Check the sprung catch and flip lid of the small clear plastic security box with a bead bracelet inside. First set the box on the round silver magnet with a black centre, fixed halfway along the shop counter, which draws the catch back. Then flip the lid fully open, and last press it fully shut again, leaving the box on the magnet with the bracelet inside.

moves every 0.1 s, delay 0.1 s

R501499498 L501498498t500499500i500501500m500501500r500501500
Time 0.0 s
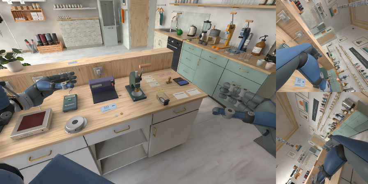C536 R583576343422496562562499578153t526483696i537667699m507668700r478668694e665503231 L400593406592499540539485409153t526517696i537333699m507332700r478331694e373494336

L507499497501501502500t500491502i500509501m500509500r500509500
L517501496503503505500t500489502i500513501m500512500r500512500
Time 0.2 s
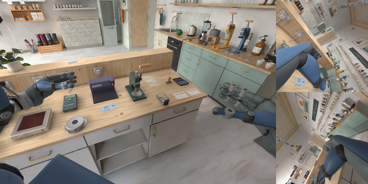C536 R583576343422496562562499578153t526483696i537667699m507668700r478668694e665503231 L400593406592499540539485409153t526516697i537334699m507333700r478332694e373494336

L531503495505505510500t500484501i500514501m500512500r500512500
L543505494506507514500t500488500i500512500m500512500r500512500
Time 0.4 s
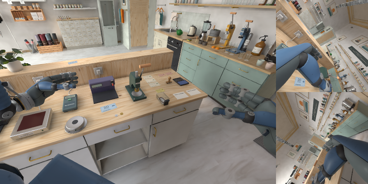C536 R583576343422496562562499578153t526483696i537667699m507668700r478668694e665503231 L404594406593501538538489408138t527508698i537344700m507342700r478341694e375494337

L551507494507509517500t500491499i500505500m500510500r500510500
L554508494508510517500i500504500m500505500r500505500
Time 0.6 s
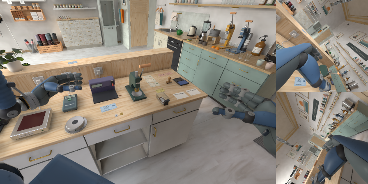C536 R583576343422496562562499578153t526483696i537667699m507668700r478668694e665503231 L412596405594509534534496406122t527499698i537352700m507349699r478348694e378493339

L553508495508510518500t500499500i500501500r500503500
L552509496508510518500t500495501i500504500m500501500
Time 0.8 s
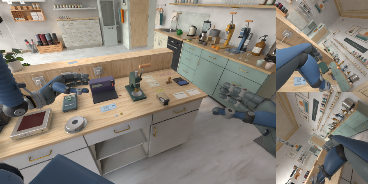C536 R583576343422496562562499578153t526483696i537667699m507668700r478668694e665503231 L422599404594518529528505404118t527496698i537353700m507352699r478352694e383492341

L552509497508510518500t499500500i500501500m500502500
R500498498 L553509498508510517500
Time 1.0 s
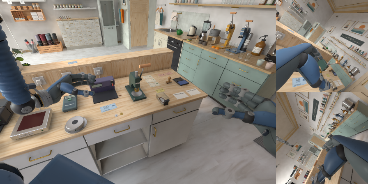C536 R583576343422496562562499578153t526483696i537667699m507668700r478668694e665503231 L432601403593528524521514403115t527495698i537355700m507353699r478353694e389490344

L553509499508510518500t500502500
L552509500508510518500
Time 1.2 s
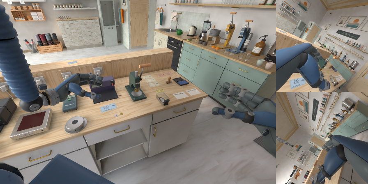C536 R583576343422496562562499578153t526483696i537667699m507668700r478668694e665503231 L442604403591537520513521403116t526496698i537355700m507354700r478353694e396489346

L552510502507509518500
L551510503508509517500e557493509
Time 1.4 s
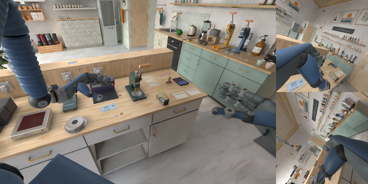C536 R582576343422496562562499578153t526483696i537667699m507668700r478668694e664503231 L452607403587547516504527404116t526496698i537355700m507354700r478353694e405487348

L551510504508509518500e559494506
L550511505508510518500e561494503
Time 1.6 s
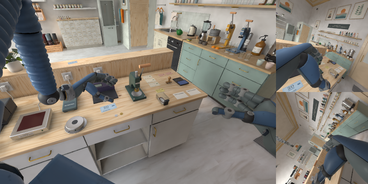C536 R582576343422496562562499578153t526483696i537667699m507668700r478668694e664503231 L461610404582556514495532405116t526496698i537355700m507354700r478353694e414485349

L551510506508509518500e561495500
L550510507508509518500e563497497
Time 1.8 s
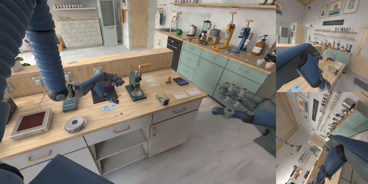C536 R582576343422496562562499578153t526483696i537667699m507668700r478668694e664503231 L470613405575565512484535408116t526496698i537355700m507354700r478353694e425484350

L549511509509509518500e564498494
L548513510509509518500e564502492
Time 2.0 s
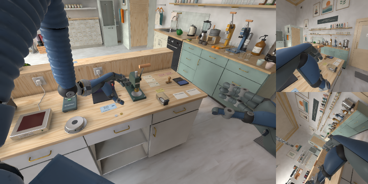C536 R582576342422496562562499578153t526483696i537667699m507668700r478668694e664503231 L481617407566574511472538412116t526496698i537355700m507354700r478353694e443482348

L548513511509509517500e564504490
L548513512509508517500
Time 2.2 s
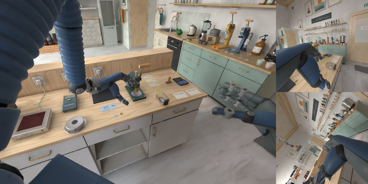C536 R582576342422496562562499578153t526483696i537667699m507668700r478668694e664503231 L488619408560580511464538415116t526496698i537355700m507354700r478353694e448482347

L547513514509508517500
L547513515509509518500
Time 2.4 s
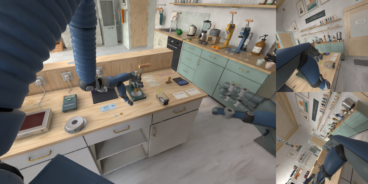C536 R582576342422496562562499578153t526483696i537667699m507668700r478668694e664503231 L496622411551585512455538419116t526496698i537355700m507354700r478353694e460483345

L546514517509509518500
L546514517509509517500
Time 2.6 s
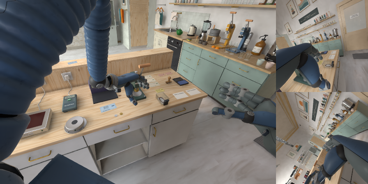C536 R582576342422496562562500578153t526483696i537667699m507668700r478668694e663503231 L505626414541590513445536425116t526496698i537355700m507354700r478353694e471484342

L545515519510508517500e535513489
L544515520511508517500e519510495
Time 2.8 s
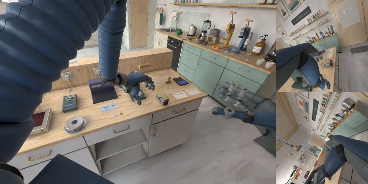C536 R582576342422496562562500578153t526483696i537667699m507668700r478668694e663503231 L513630418532594515436533430116t526496698i537355700m507354700r478353694e481486338

L543515522510508517500e511511501
L542515522510509516500e508515505
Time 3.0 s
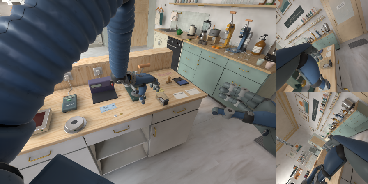C536 R582576342422496562562499578153t526483696i537667699m507668700r478668694e663503231 L521633422521596519429528436116t527496698i537355700m507354700r478353694e484487336

L542515524510509516500e511520507
L542516525511509516500e513526508
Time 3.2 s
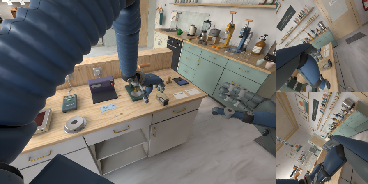C536 R582576342422496562562499578153t526483696i537667699m507668700r478668694e663503231 L529637426511597523422523442116t527496698i537355700m507354700r478353694e486489336

L542516527511509516500e519532507
L541517527510509515500e519538509
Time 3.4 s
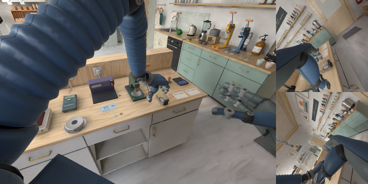C536 R582576342422496562562499578153t526483696i537667699m507668700r478668694e663503231 L537641431501596528416516448116t527496698i537355700m507354700r478353694e488492337

L540518528510509515500e520543509
L538518530511509515500
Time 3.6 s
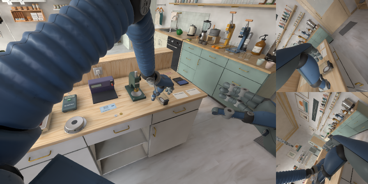C536 R582576342422496562562500578153t526483696i537667699m507668700r478668694e663503231 L544645437492594532411508454116t527496698i537355700m507354700r478353694e490498339

L529514524509507511500
L514505514506504504500
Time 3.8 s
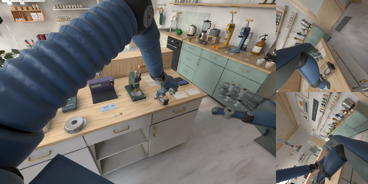C536 R582576342422496562562500578153t526483696i537667699m507668700r478668694e663503231 L551649442483591538408499460116t527496698i537354700m507354700r478353694e493505341

hold
hold
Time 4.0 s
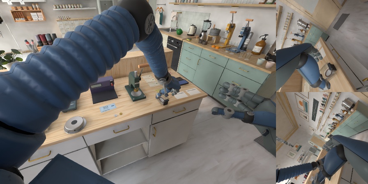C537 R581576342422496562562500578153t526483696i537667699m507668700r478668694e662503230 L553650444481589540408497461116t527496698i537354700m507354700r478353694e494509342

hold
L499504504501501499500t500496500i500504500m500505500r500505500
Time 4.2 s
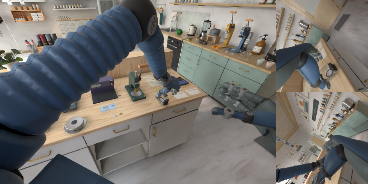C536 R581576342422496562562499579153t526483696i537667699m507668700r478668694e663503231 L553649445482589541408500462116t527496698i537354700m507354700r478353694e496509341

L502510509
L503517515501502500500i500504500m500505500r500505500
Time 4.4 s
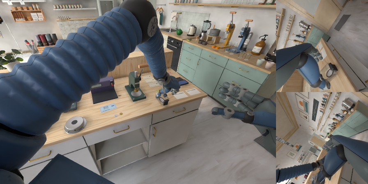C536 R581576342422496562562499578153t526483696i537667699m507668700r478668694e663503231 L554650446483589542407500463112t527494698i537356700m507357700r478356694e496510341

R498499500 L502518520502502499500t500497500i500504500m500505500r500505500
L501522520t500497500i500504500m500505500r500505500
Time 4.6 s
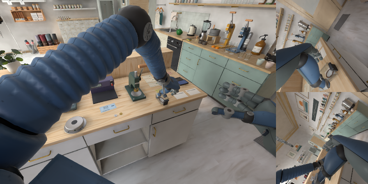C536 R581576342422496562562500578153t526483696i537667699m507668700r478668694e663503231 L555654449483589542407499464108t527493698i537359700m507359700r478358694e493514345

R498498498 L498524520501502498500t500497500i500504500m500505500r500505500
L495527518t500497500i500504500m500505500r500505500
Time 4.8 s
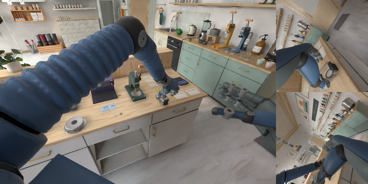C537 R581576342422496562562500578153t526483696i537667699m507668700r478668694e663503231 L555659453483589542407499464103t527491698i537361700m507363700r478362694e490521349

L492527517t500496500i500504500m500505500r500505500
L493521512502500497500i500505500m500505500r500505500
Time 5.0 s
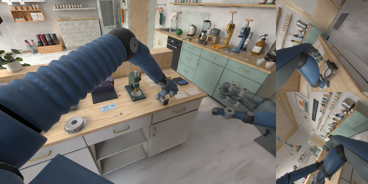C537 R582576342422496562562500578153t526483696i537667699m507668700r478668694e663503230 L555666457483589542406499465097t527489698i537364700m507366700r478366694e480533356

L494514508t500496500i500505500m500505500r500505500
L497505502t500502500i500505500m500505500r500505500
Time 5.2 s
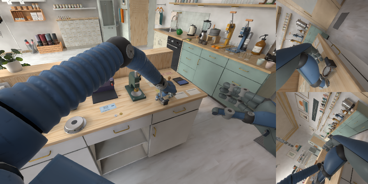C537 R582576342422496562562500578153t526483696i537667699m507668700r478668694e663503230 L554669459484589543406500465093t527487698i537367700m507369700r478368694e480536357

Li500505500m500505500r500505500
L498497497i500505500m500505500r500505500
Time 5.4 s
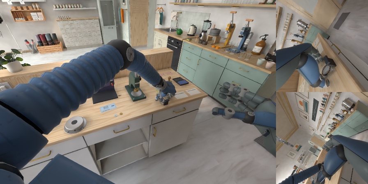C537 R582576342422496562562500578153t526483696i537667699m507668700r478668694e663503230 L554670460485589543406501465090t527487698i537370700m507372700r478371694e479538357

Li500505500m500505500r500505500
Li500505500m500505500r500505500
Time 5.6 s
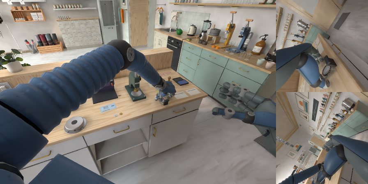C537 R582576342422496562562499578153t526483696i537667699m507668700r478668694e663503230 L554670460485589543406501465089t527489698i537373700m507375700r478374694e480538357

Li500505500m500505500r500505500
Li500505500m500505500r500505500
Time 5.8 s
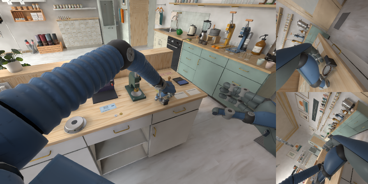C537 R582576342422496562562499578153t526483696i537667699m507668700r478668694e663503230 L554670461485589544406501465086t527489698i537376700m507378700r478377694e480538357

Li500505500m500505500r500505500
Li500506500m500505500r500505500
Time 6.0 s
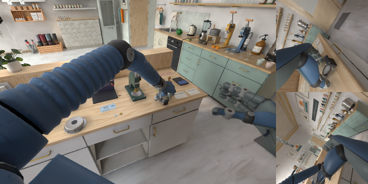C537 R582576342422496562562499578153t526483696i537667699m507668700r478668694e663503230 L554670461485589544406501465083t527489698i537379700m507381700r478380694e480538357

Li500506500m500505500r500505500
L498499494i500506500m500505500r500505500
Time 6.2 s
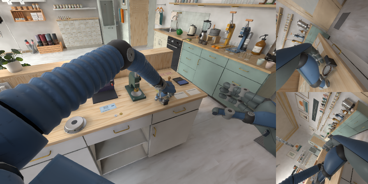C537 R582576342422496562562499578153t526483696i537667699m507668700r478668694e663503230 L554670461485589544406501465080t527489698i537383700m507384700r478383694e480538357

Li500506500m500505500r500505500
Li500506500m500505500r500505500
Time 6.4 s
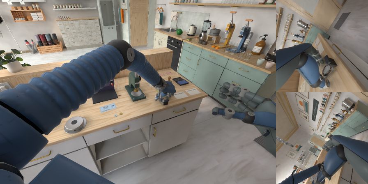C537 R582576342422496562562499578153t526483696i537667699m507668700r478668694e663503230 L554670461485589544406501465076t527489698i537386700m507387700r478387694e480538357

Li500506500m500499500r500505500
Li500506500r500505500
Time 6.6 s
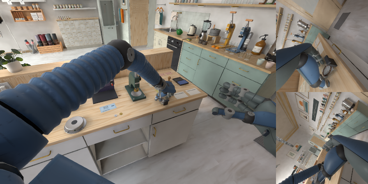C537 R582576342422496562562499578153t526483696i537667699m507668700r478668694e663503230 L554670461485589544406501465074t527490698i536390700m507390700r478390694e480538357

L498494493t500494500i500501500m500501500r500505500
L497485493t500488500i500503499m500504499
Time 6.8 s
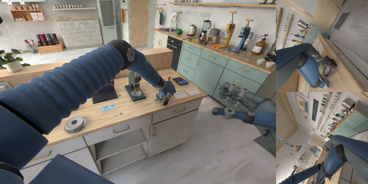C537 R582576342422496562562499579153t526483696i537667699m507668700r478668694e663503230 L554670461485589544406501465075t527491698i536392700m507388700r478392694e480538357

L495472492t500483499i500505498m500506499r500501500
L493460491t499484499i500507498r500502499
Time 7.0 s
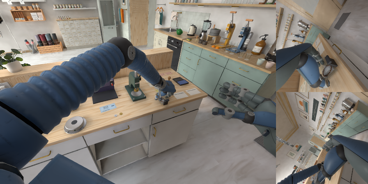C537 R582576342422496562562500579153t526483696i537667699m507668700r478668694e663503230 L553667461485589544406502465071t527488698i537391700m507391699r478393694e480536356

L489456487t499482499i500511498m500506499r500503499
L482460484t499483499
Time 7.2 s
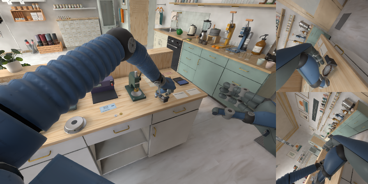C537 R582576342421496562562499579153t526483696i537667699m507668700r478668694e663503230 L552659460486588545406503465070t528487698i537391700m507391699r478392694e481529355

L472472480r500503499
L461484476
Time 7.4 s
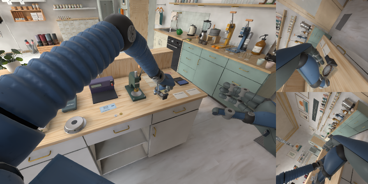C537 R582576342421496562562499579153t526483696i537667699m507668700r478668694e663503230 L548651459486588545406503465069t528487698i537391700m507392700r478393694e481519353

L450494473
L443499471
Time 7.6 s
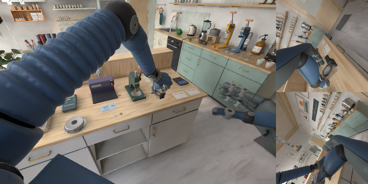C537 R582576342421496562562499579153t526483696i537667699m507668700r478668694e663503230 L540648456487588546406504465069t528487698i537392700m507392700r478393694e483511349

L439501471
L439502471
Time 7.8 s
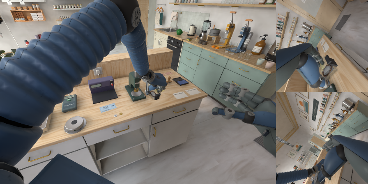C536 R582576342421496562562499579153t526483696i537667699m507668700r478668694e663503231 L529647452487588546406504465069t528487698i537392700m507392700r478393694e485505346

L439501472
L439502472e479487505
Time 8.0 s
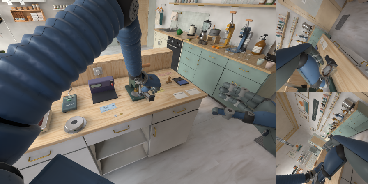C536 R582576342421496562562499579153t526483696i537667699m507668700r478668694e663503231 L518647447487588546406504465069t528487698i537392700m507392700r478393694e483501345

L439501473e478489506
L439501473e476490507
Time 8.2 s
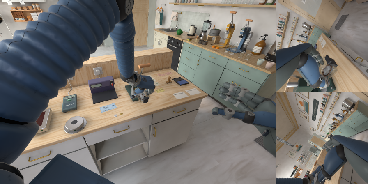C536 R582576342421496562562499579153t526483696i537667699m507668700r478668694e663503231 L507647442487588546406504466069t528487698i537392700m507392700r478393694e481497345

L439500474
L439501474t498482499
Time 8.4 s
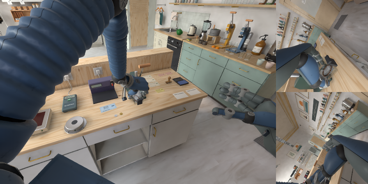C536 R582576342422496562562499579153t526483696i537667699m507668700r478668694e663503231 L495647438487588546406504466069t528487698i537392700m507392700r478393694e477494345

L439501475
L438501475
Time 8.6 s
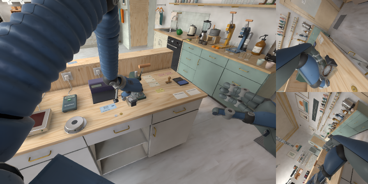C536 R582576342422496562562499579153t526483696i537667699m507668700r478668694e664503231 L484647433486588546406503465069t527487698i537392700m507392700r478393694e472492346

L438501475
L438500475
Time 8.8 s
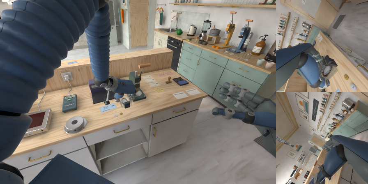C536 R582576342422496562562499579153t526483696i537667699m507668700r478668694e664503231 L470647428486588545406503465069t527487698i537392700m507392700r478393694e464489348

L439501475
L439501475
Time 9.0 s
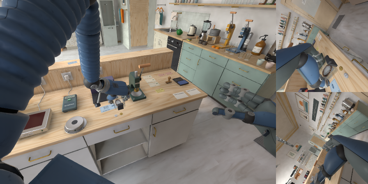C536 R582576342422496562562499579153t526483696i537667699m507668700r478668694e664503231 L461647424486588545406503465069t527487698i537392700m507392700r478393694e460489349

L439502475
L438502475
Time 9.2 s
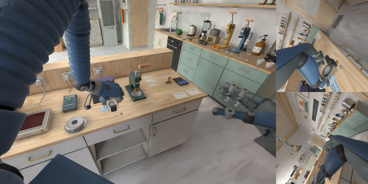C536 R582576342422496562562499579153t526483696i537667699m507668700r478668694e664503231 L450647420486588545406503465069t527487698i537392700m507392700r478393694e453488350

L438502475
L439501475
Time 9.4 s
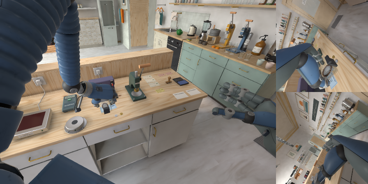C536 R582576342422496562562499579153t526483696i537667699m507668700r478668694e664503231 L439648416486588545406503465069t527487698i537392700m507392700r478393694e446488351

L439502475
L439502475
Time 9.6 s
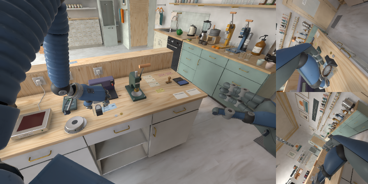C536 R582576342422496562562499579153t526483696i537667699m507668700r478668694e664503231 L428648411486588545406503466069t527487698i537392700m507392700r478393694e438488352

L439502475
L440502475
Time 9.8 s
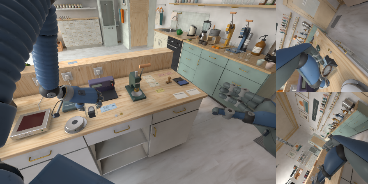C536 R582576342422496562562499579153t526483696i537667699m507668700r478668694e664503231 L416648407486588545406503466069t527487698i537392700m507392700r478393694e430489353

L443503476
L448507478
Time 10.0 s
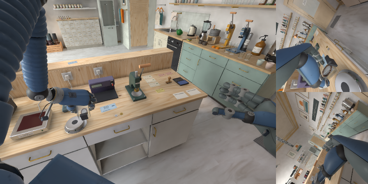C536 R582576342422496562562499579153t526483696i537667699m507668700r478668694e664503231 L405649403487589545406503466069t527487698i537392700m507392700r478393694e423490353

L459514482
L472523487
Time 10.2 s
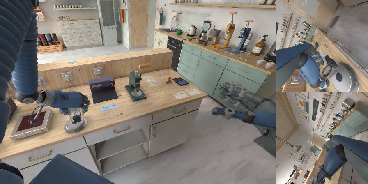C536 R582576342422496562562499579153t526483696i537667699m507668700r478668694e665503231 L396650399487589544406503466069t527487698i537392700m507392700r478393694e416492354

L485522493
L494513496
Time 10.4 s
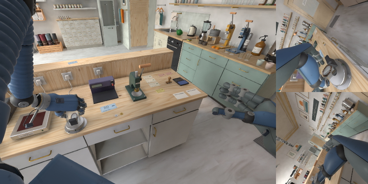C536 R583576342422496562562499579153t526483696i537667699m507668700r478668694e665503231 L391655397487589544406503465069t527487698i537392700m507392700r478393694e411497355

hold
hold
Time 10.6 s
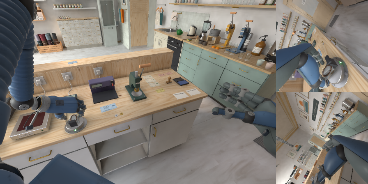C536 R583576342422496562562499579153t526483696i537667699m507668700r478668694e665503231 L390658397486589544406503465069t527487698i537392700m507392700r478393694e409500356

hold
hold
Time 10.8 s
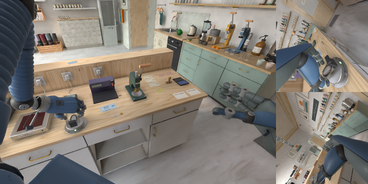C536 R583576342422496562562499579153t526483696i537667699m507668700r478668694e665503231 L390658397486589544406502465069t527487698i537392700m507392700r478393694e409500356

hold
hold
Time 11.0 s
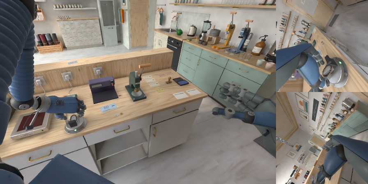C536 R583576342422496562562499579153t526483696i537667699m507668700r478668694e665503231 L390658397485589544406502465069t527487698i537392700m507392700r478393694e409500356

L501497498
hold
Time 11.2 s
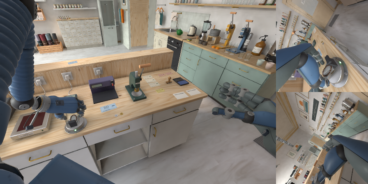C536 R582576342422496562562499579153t526483696i537667699m507668700r478668694e665503231 L390658397485589544406502465069t527487698i537392700m507392700r478393694e409500356

hold
hold
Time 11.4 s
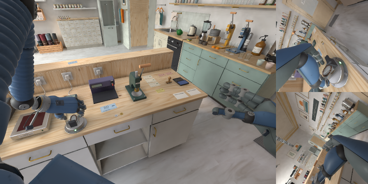C536 R583576342422496562562499578153t526483696i537667699m507668700r478668694e665503231 L390658397485589544406502465069t527487698i537392700m507392700r478393694e409500356

Lt497482500
L500499498
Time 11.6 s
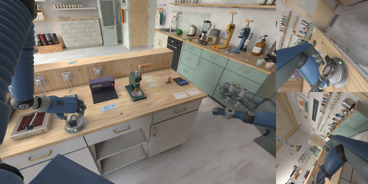C536 R583576342422496562562499578153t526483696i537667699m507668700r478668694e665503231 L390657397485589544406502465069t527487698i537392700m507392700r478393694e409500356

L502504497
L504510496
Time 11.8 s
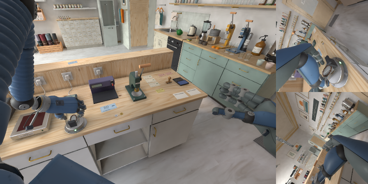C536 R583576342422496562562499578153t526483696i537667699m507668700r478668694e665503231 L390658396485589544406502465070t526488698i537392700m507392699r478393694e409500356

L505513497
L503510498
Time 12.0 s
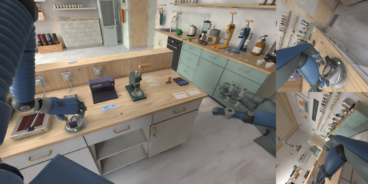C536 R583576342422496562562499578153t526483696i537667699m507668700r478668694e665503231 L391661396485589544406502465070t526488698i537392700m507392699r478393694e409501357

L501504498t500482499
hold
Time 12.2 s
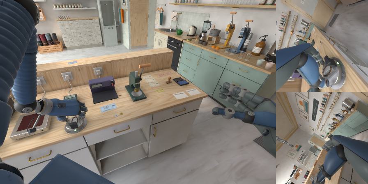C536 R583576342422496562562499578153t526483696i537667699m507668700r478668694e665503231 L391663396485589544406502465070t525488698i537393700m507392699r478393694e408503357

hold
L501500498
hold
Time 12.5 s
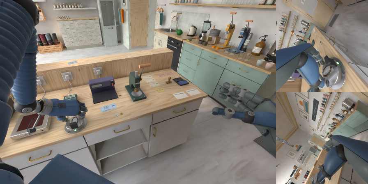C536 R583576342422496562562499578153t526483696i537667699m507668700r478668694e665503231 L391663396486589544406502465070t525488698i537393700m507392699r478393694e408504358

Lt500491500i500504499m500502499r500501500
Lt500499500i500499500m500499500r500499500
Lt500501500i500498500m500498500r500498500
Lt500502500i500497500m500497500r500497500
Lt500504500i500497500m500496500r500496500
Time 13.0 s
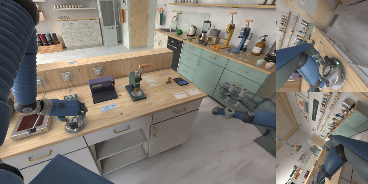C536 R583576343422496562562499578153t526483696i537667699m507668700r478668694e665503231 L391663396486589544406502465072t525490698i537391700m507391699r478392694e408504358

Lt501506500i500488500m500488500r500488500
Lt501507500i500476500m500480500r500478500
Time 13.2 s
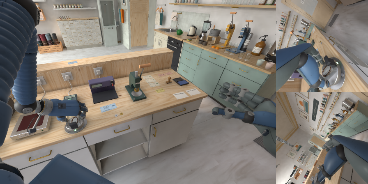C536 R583576342422496562562499579153t526483696i537667699m507668700r478668694e665503231 L391663396485589544406502465076t525491698i537389700m507389699r478389694e408504358

Lt501501500i500479500m500480500r500479500
Lt501496500
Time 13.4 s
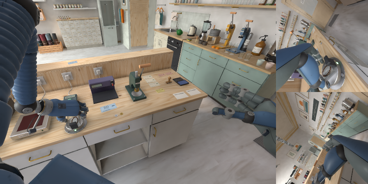C536 R583576342422496562562499579153t526483696i537667699m507668700r478668694e665503231 L391663396485589544406502465091t526495698i537378700m507379700r478379694e408504358

Lt500493500i500497500
Lt500492500
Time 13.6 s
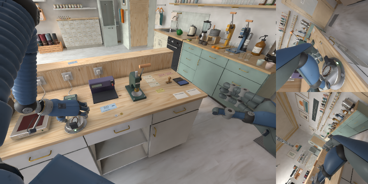C536 R583576342422496562562499579153t526483696i537667699m507668700r478668694e665503231 L391663396485589544406502465101t526495698i537366700m507367699r478367694e408504358

Lt500492500
hold
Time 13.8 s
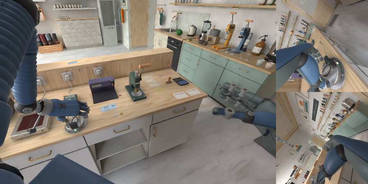C536 R583576342422496562562499578153t526483696i537667699m507668700r478668694e665503231 L391663396485589544406502465098t526490698i537366700m507366699r478366694e408504358

Lt500495500
hold
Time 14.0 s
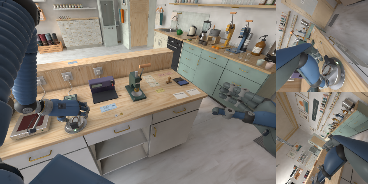C536 R583576342422496562562499578153t526483696i537667699m507668700r478668694e665503231 L391663396485589544406502465094t527486698i537366700m507366699r478366694e408504358

hold
L501498494502500501500t500499500
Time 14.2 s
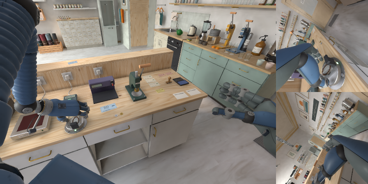C536 R583576342422496562562499579153t526483696i537667699m507668700r478668694e665503231 L391663396485589544406502465092t527484698i537366700m507366699r478366694e408504358

L503498485504500502500t500501500
L507499472508500504500
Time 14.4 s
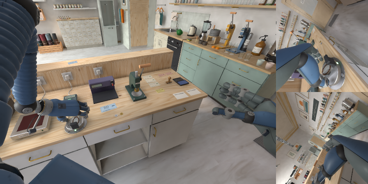C536 R583576342422496562562499579153t526483696i537667699m507668700r478668694e665503231 L391663395485588545406502465091t527484698i537366700m507366699r478366694e408504357

L510499460513499506500
L512499453515499507500
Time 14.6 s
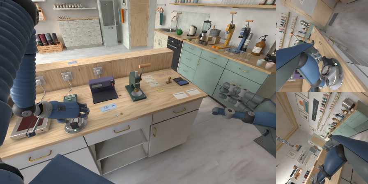C536 R583576342422496562562499579153t526483696i537667699m507668700r478668694e665503231 L392663392483586548406501465092t526484698i537366700m507366699r478366694e407504357

L512499451516499507500
L516500460515500507500
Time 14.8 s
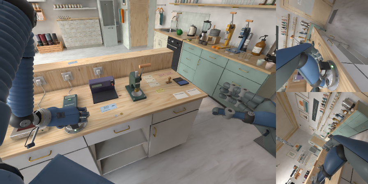C536 R583576342422496562562499579153t526483696i537667699m507668700r478668694e665503231 L394662384479580556407500464092t526484698i537366700m507366699r478366694e404506358

L521502473514500506500
L527502488513500506500
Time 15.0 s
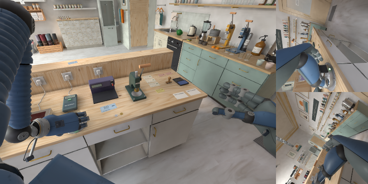C536 R583576343422496562562499579153t526483696i537667699m507668700r478668694e664503231 L396662376474572564407500463092t527484698i537366700m507366699r478366694e399512359

L531502498511501505500
L530501505509501504500
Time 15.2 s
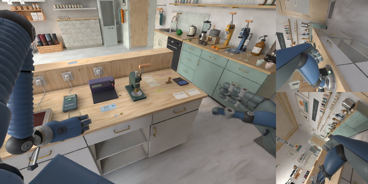C536 R583576343422496562562499579153t526483696i537667699m507668700r478668694e665503232 L401662374471565570407499462092t527485698i537366700m507366699r478366694e397519360

L524500509507501502500
L515499509
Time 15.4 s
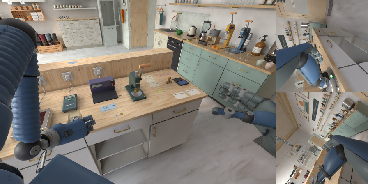C536 R583576343422496562562499578153t526483696i537667699m507668700r478668694e664503231 L406663375468559575407498462092t527485698i537366700m507366699r478366694e397524361

L507498505
L502498501500502499500
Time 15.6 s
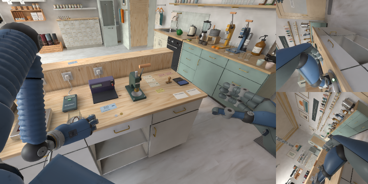C536 R582576343422496562562500579153t526483696i537667699m507668700r478668694e664503231 L409663377467556576408498462092t527485698i537366700m507366699r478366694e397526361

hold
hold
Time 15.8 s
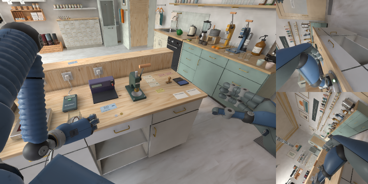C536 R582576343422496562562499578153t526483696i537667699m507668700r478668694e664503231 L410663378468556577407499463092t527485698i537366700m507366699r478366694e398526362

L504498499500503499500
L508497500501505499500
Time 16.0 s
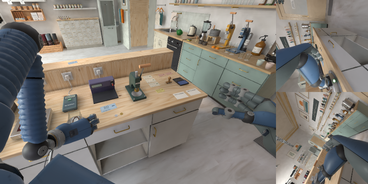C536 R582576343422496562562499578153t526483696i537667699m507668700r478668694e664503231 L410663378469556577407499463092t527485698i537366700m507366699r478366694e398526362

L508494501501504499500
L504491501
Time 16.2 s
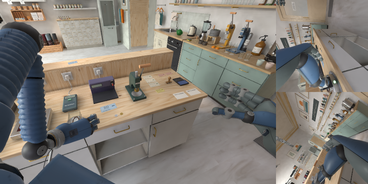C536 R583576343422496562562499578153t526483696i537667699m507668700r478668694e664503231 L412662378472556578406500466092t527485698i537366700m507366699r478366694e399526362

L502487501
L501483500t500499500
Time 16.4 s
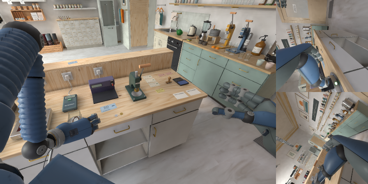C536 R582576343422496562562499579153t526483696i537667699m507668700r478668694e664503231 L413661378473556579405500467092t527485698i537366700m507366699r478366694e399525362

L500478501
L499474502500500500500
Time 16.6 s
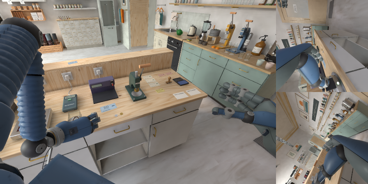C536 R582576343422496562562499579153t526483696i537667699m507668700r478668694e664503231 L413659379473556579405500468092t527484698i537366700m507366699r478366694e400522361

L497470506498500500500
L497466509496500499500
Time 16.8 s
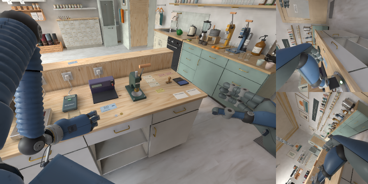C536 R582576343422496562562499579153t526483696i537667699m507668700r478668694e664503231 L412653379474557578405501468092t527484698i537366700m507366699r478366694e403512360

L495463515494500498500t499500500
L494462518492500497500e525436476
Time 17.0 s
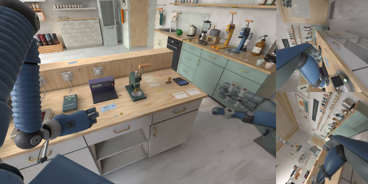C536 R582576343422496562562499579153t526483696i537667699m507668700r478668694e665503231 L412648381475558577405500468092t527484698i537366700m507366699r478366694e405507358

L492462523490499497500
L491464526489499496500
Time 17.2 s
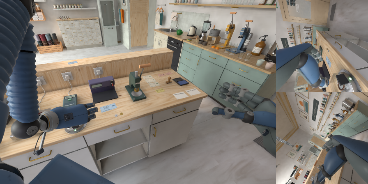C536 R582576343421496562562499579153t526483696i537667699m507668700r478668694e664504231 L411640385477565573405501469092t526484698i537366700m507366699r478366694e412489351

L490467529488499496500
L489471532487499496500
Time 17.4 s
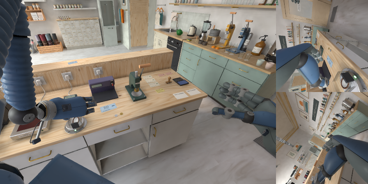C536 R582576343421496562562499579153t526483696i537667699m507668700r478668694e664504232 L409636389478569569405501469092t526484698i537366700m507366699r478366694e414483348

L487475535487499496500
L486479536488499496500
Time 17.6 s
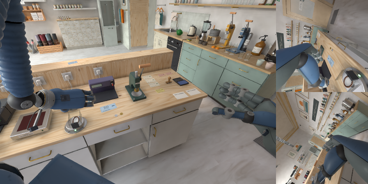C536 R582576343422496562562499579153t526483696i537667699m507668700r478668694e664503232 L407630396481578560405501469092t526484698i537366700m507366699r478366694e419473341

L487484535490499497500
L488489533491499497500
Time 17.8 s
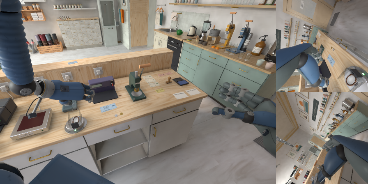C536 R582576343422496562562499579153t526483696i537667699m507668700r478668694e664503231 L405627401483582555405501469092t526484698i537366700m507366699r478366694e419471340

L490493528493499498500
L492495523496499498500
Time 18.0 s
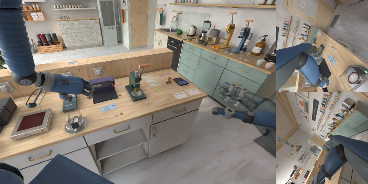C536 R582576343422496562562499578153t526483696i537667699m507668700r478668694e664503231 L403626407484586548405500469092t526484698i537366700m507366699r478366694e420471339

L495497515498499499500
L497498509499499499500
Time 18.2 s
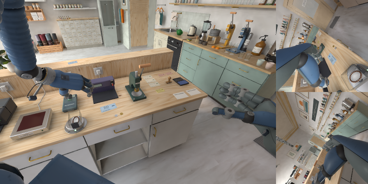C536 R582576342422496562562499578153t526483696i537667699m507668700r478668694e664503231 L401625412485589544405500469092t526484698i537366700m507366699r478366694e420473341

L499497504
L500495500
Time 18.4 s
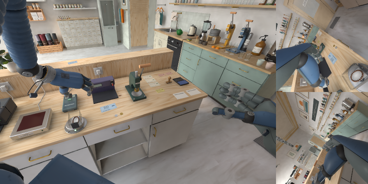C536 R582576342422496562562499578153t526483696i537667699m507668700r478668694e664503231 L400625414486589543405500468092t526484698i537366700m507366699r478366694e420474341

L501487496500500500500
L501479495499500500500
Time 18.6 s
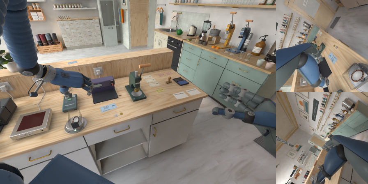C536 R582576342422496562562499578153t526483696i537667699m507668700r478668694e664503231 L400624415486589543405500468092t526484698i537366700m507366699r478366694e421473341

L499474502497500499500t501500500
L497477512496500499500
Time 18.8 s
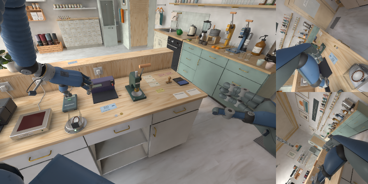C536 R582576342422496562562499579153t526483696i537667699m507668700r478668694e665503231 L400621414486590542405501468092t526484698i537366700m507366699r478366694e422472340

L493487523495500498500
L491498528495500498500
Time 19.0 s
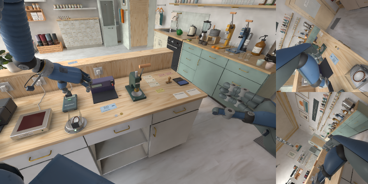C536 R582576342422496562562499578153t526483696i537667699m507668700r478668694e664503231 L400617416487591540405501468092t527484698i537366700m507366699r478366694e423470339

L489510528496500499500
L491518524498500499500
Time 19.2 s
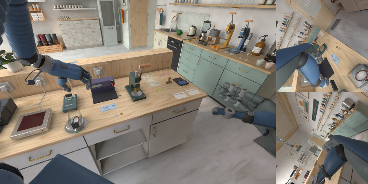C536 R582576343422496562562499578153t526483696i537667699m507668700r478668694e664503231 L398616421488593536405501468092t527484698i537366700m507366699r478366694e423474342

L495524513499499499500
L499525503
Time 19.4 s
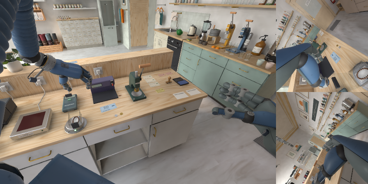C536 R582576342422496562562500578153t526483696i537667699m507668700r478668694e664503231 L396620426489594533405500469092t527484698i537366700m507366699r478366694e422479346

L501517497501499500500
hold
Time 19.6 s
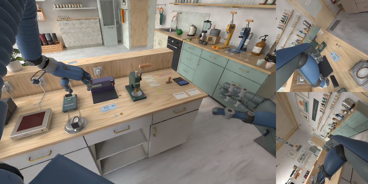C537 R582576342422496562562499578153t526483696i537667699m507668700r478668694e665503230 L396625427490594532405501468092t527484698i537366700m507366699r478366694e421483348

Lt499500500
hold
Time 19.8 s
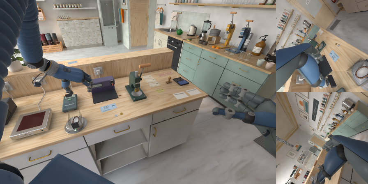C537 R583576342422496562562499578153t526483696i537667699m507668700r478668694e665503230 L396627427490594532405501468092t527484698i537366700m507366699r478366694e420484349

hold
R500499499 L497498492500497501500
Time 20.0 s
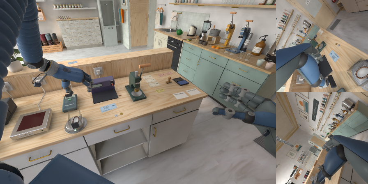C536 R583576342422496562562499578153t526483696i537667699m507668700r478668694e664503231 L396627427490594533405501468092t526484698i537366700m507366699r478366694e420484349

L495496484499495501500
L500492475500495501500
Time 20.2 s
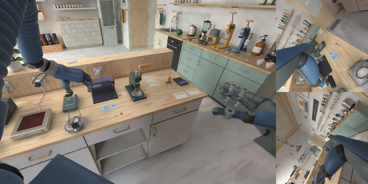C536 R582576342422496562562499579153t526483696i537667699m507668700r478668694e664503231 L396627427489594533406500467092t526484698i537366700m507366699r478366694e420483349

L507491470502498501500e504483488
L513493465
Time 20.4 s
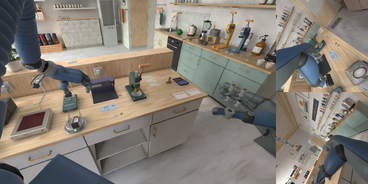C537 R582576342421496562562499579153t526483696i537667699m507668700r478668694e665503230 L395627422487594532407500463092t526484698i537366700m507366699r478366694e421481347

L515497462502500501500
L516502461502500501500
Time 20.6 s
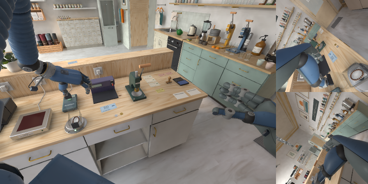C536 R582576342421496562562499579153t526483696i537667699m507668700r478668694e665503231 L397625417486593534407500462092t526484698i537366700m507366699r478366694e421476343

L516507461501501501500
L515514464501501501500
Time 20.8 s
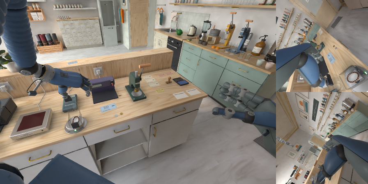C536 R582576342422496562562499579153t526483696i537667699m507668700r478668694e664503231 L400625410485592536407500462092t526484698i537366700m507366699r478366694e421473341

L513519467
L511524470501500500500
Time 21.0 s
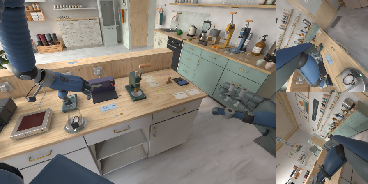C536 R582576343421496562562499579153t526483696i537667699m507668700r478668694e664503231 L402628403485591538407500463092t526484698i537366700m507366699r478366694e422471340

L510526473501501500500
L508528478
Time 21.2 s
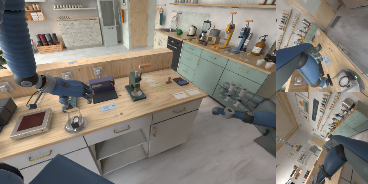C536 R582576343422496562562499579153t526483696i537667699m507668700r478668694e664503231 L405632398484591538407500462092t526484698i537366700m507366699r478366694e421473341

L507528483
L505527487499500500500
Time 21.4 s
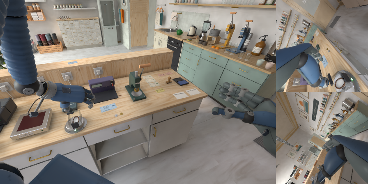C536 R582576343422496562562499579153t526483696i537667699m507668700r478668694e664503231 L406638393484590540407500463092t526484698i537366700m507366699r478366694e419476343

L504524490
L502519492
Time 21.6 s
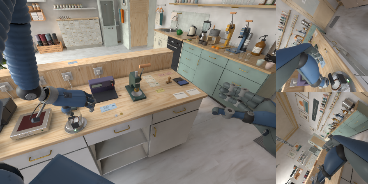C536 R582576343422496562562499578153t526483696i537667699m507668700r478668694e664503231 L407645391484591539407499463092t526484698i537366700m507366699r478366694e417482348

L502515494
L501511496
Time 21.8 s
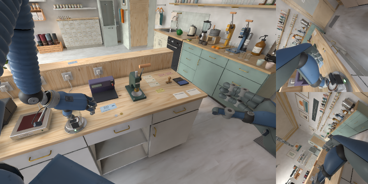C536 R582576343422496562562499578153t526483696i537667699m507668700r478668694e664503231 L408648390484591539407499463092t526484698i537366700m507366699r478366694e417484348

L501508497
L501504498
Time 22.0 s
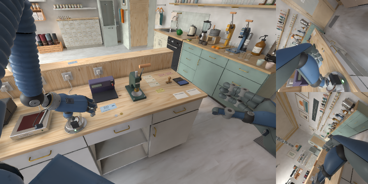C536 R582576342422496562562499578153t526483696i537667699m507668700r478668694e664503231 L408651389484591539407499463092t526484698i537366700m507366699r478366694e416486350

L501503499t502500500
L500503499t503500500
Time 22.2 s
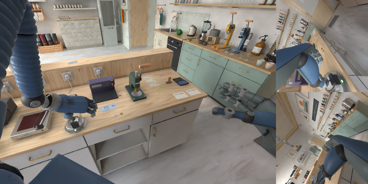C536 R582576343422496562562499578153t526483696i537667699m507668700r478668694e664503231 L408652389483591539407499463092t524484698i537366700m507366699r478366694e416487351

Lt504500500
hold
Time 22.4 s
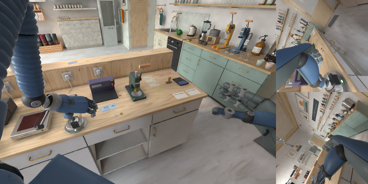C536 R582576343422496562562499578153t526483696i537667699m507668700r478668694e664503232 L408652389483591539407498463093t524485698i537366700m507366699r478366694e417487351

Lt505499501
Lt506499501
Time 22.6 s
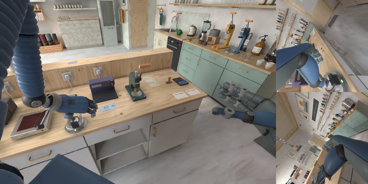C536 R582576343422496562562499579153t526483696i537667699m507668700r478668694e664503232 L408652389482591538407498463093t524485698i537366700m507366699r478366694e417487351

L500499498t506508501i500492500m500491500r500491500
L500493496t507519500i500483500m500483500r500483500
L502483493t507527500i500476500m500476500r500476500
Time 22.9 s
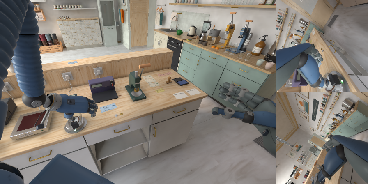C536 R582576343422496562562499578153t526483696i537667699m507668700r478668694e664503232 L408652389482591539407498463095t525485698i537365700m507365700r478364694e417486351

L503471490t504526498i500476498m500475500r500474500
L506461486t497517497i500484498m500482500
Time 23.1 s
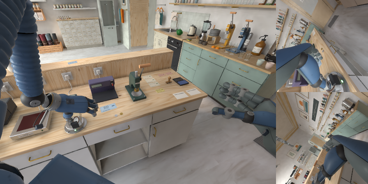C536 R582576343422496562562499579153t526483696i537667699m507668700r478668694e664503231 L408650388483591539407499463127t530502699i537349701m507350700r478349694e417485349

L507454482t496507498
L508451480
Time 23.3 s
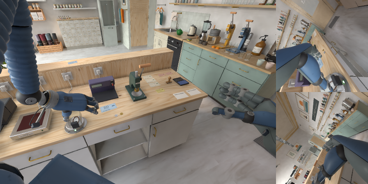C536 R582576342421496562562499579153t526483696i537667699m507668700r478668694e665503231 L409643386484591539407500463153t531516697i537335699m507335700r478333694e419479345

L509449480t498499500
L507460484
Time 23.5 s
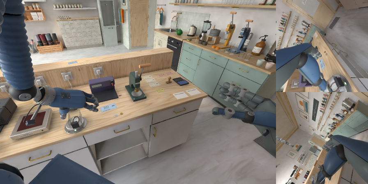C536 R582576342422496562562499579153t526483696i537667699m507668700r478668694e664503231 L411634382484591539407500463153t528519696i537333698m507332700r478331694e421471339

L504477491
hold
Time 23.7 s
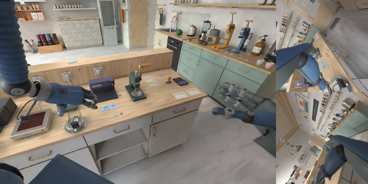C536 R582576343421496562562499579153t526483696i537667699m507668700r478668694e664503232 L412625379484590540407500463153t527518696i537333698m507332700r478331694e425463333

hold
hold
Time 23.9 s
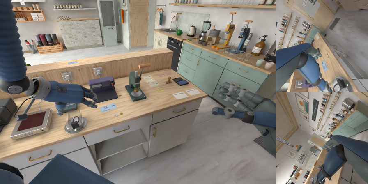C536 R582576343422496562562499579153t526483696i537667699m507668700r478668694e664503232 L412624379484591539407500463153t526517696i537333698m507332700r478331694e426462332

L499498498
hold
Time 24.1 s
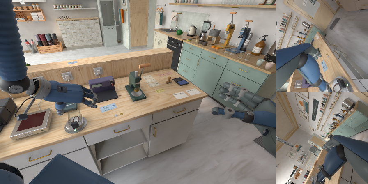C536 R582576343422496562562499579153t526483696i537667699m507668700r478668694e664503231 L412624379484591539407499463153t526517696i537333698m507332700r478331694e426462331

L500497497
L500497497
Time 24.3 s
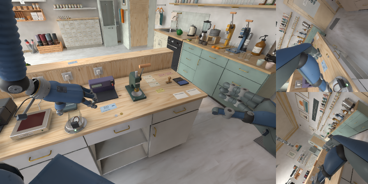C536 R582576343422496562562499579153t526483696i537667699m507668700r478668694e664503231 L412624379484591539407499463153t526517696i537333698m507332700r478331694e426462331

hold
hold
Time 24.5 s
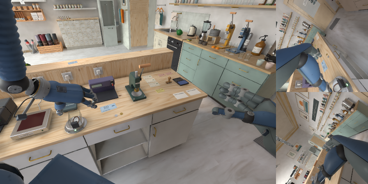C536 R582576343422496562562499578153t526483696i537667699m507668700r478668694e664503231 L412624378484591539407499463153t526517696i537333698m507332700r478331694e426462331

hold
hold
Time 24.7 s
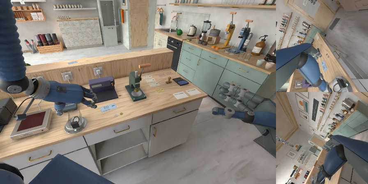C536 R582576343422496562562499578153t526483696i537667699m507668700r478668694e664503231 L412624378484591539407499463153t526517696i537333698m507332700r478331694e426462331

hold
hold
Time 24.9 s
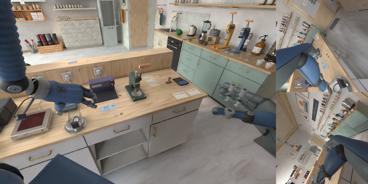C536 R582576343422496562562499578153t526483696i537667699m507668700r478668694e664503231 L412624378484591539407499463153t526517696i537333698m507332700r478331694e426462331

hold
hold
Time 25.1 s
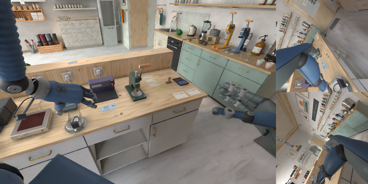C536 R582576343422496562562499578153t526483696i537667699m507668700r478668694e664503231 L412624378484591539407499463153t526517696i537333698m507332700r478331694e426462331

hold
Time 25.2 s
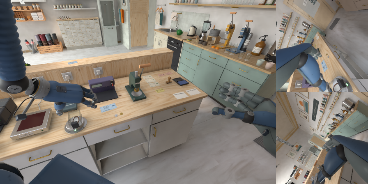C536 R582576343422496562562499578153t526483696i537667699m507668700r478668694e664503231 L412624378484591539407499463153t526517696i537333698m507332700r478331694e426462331

hold
hold
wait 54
done
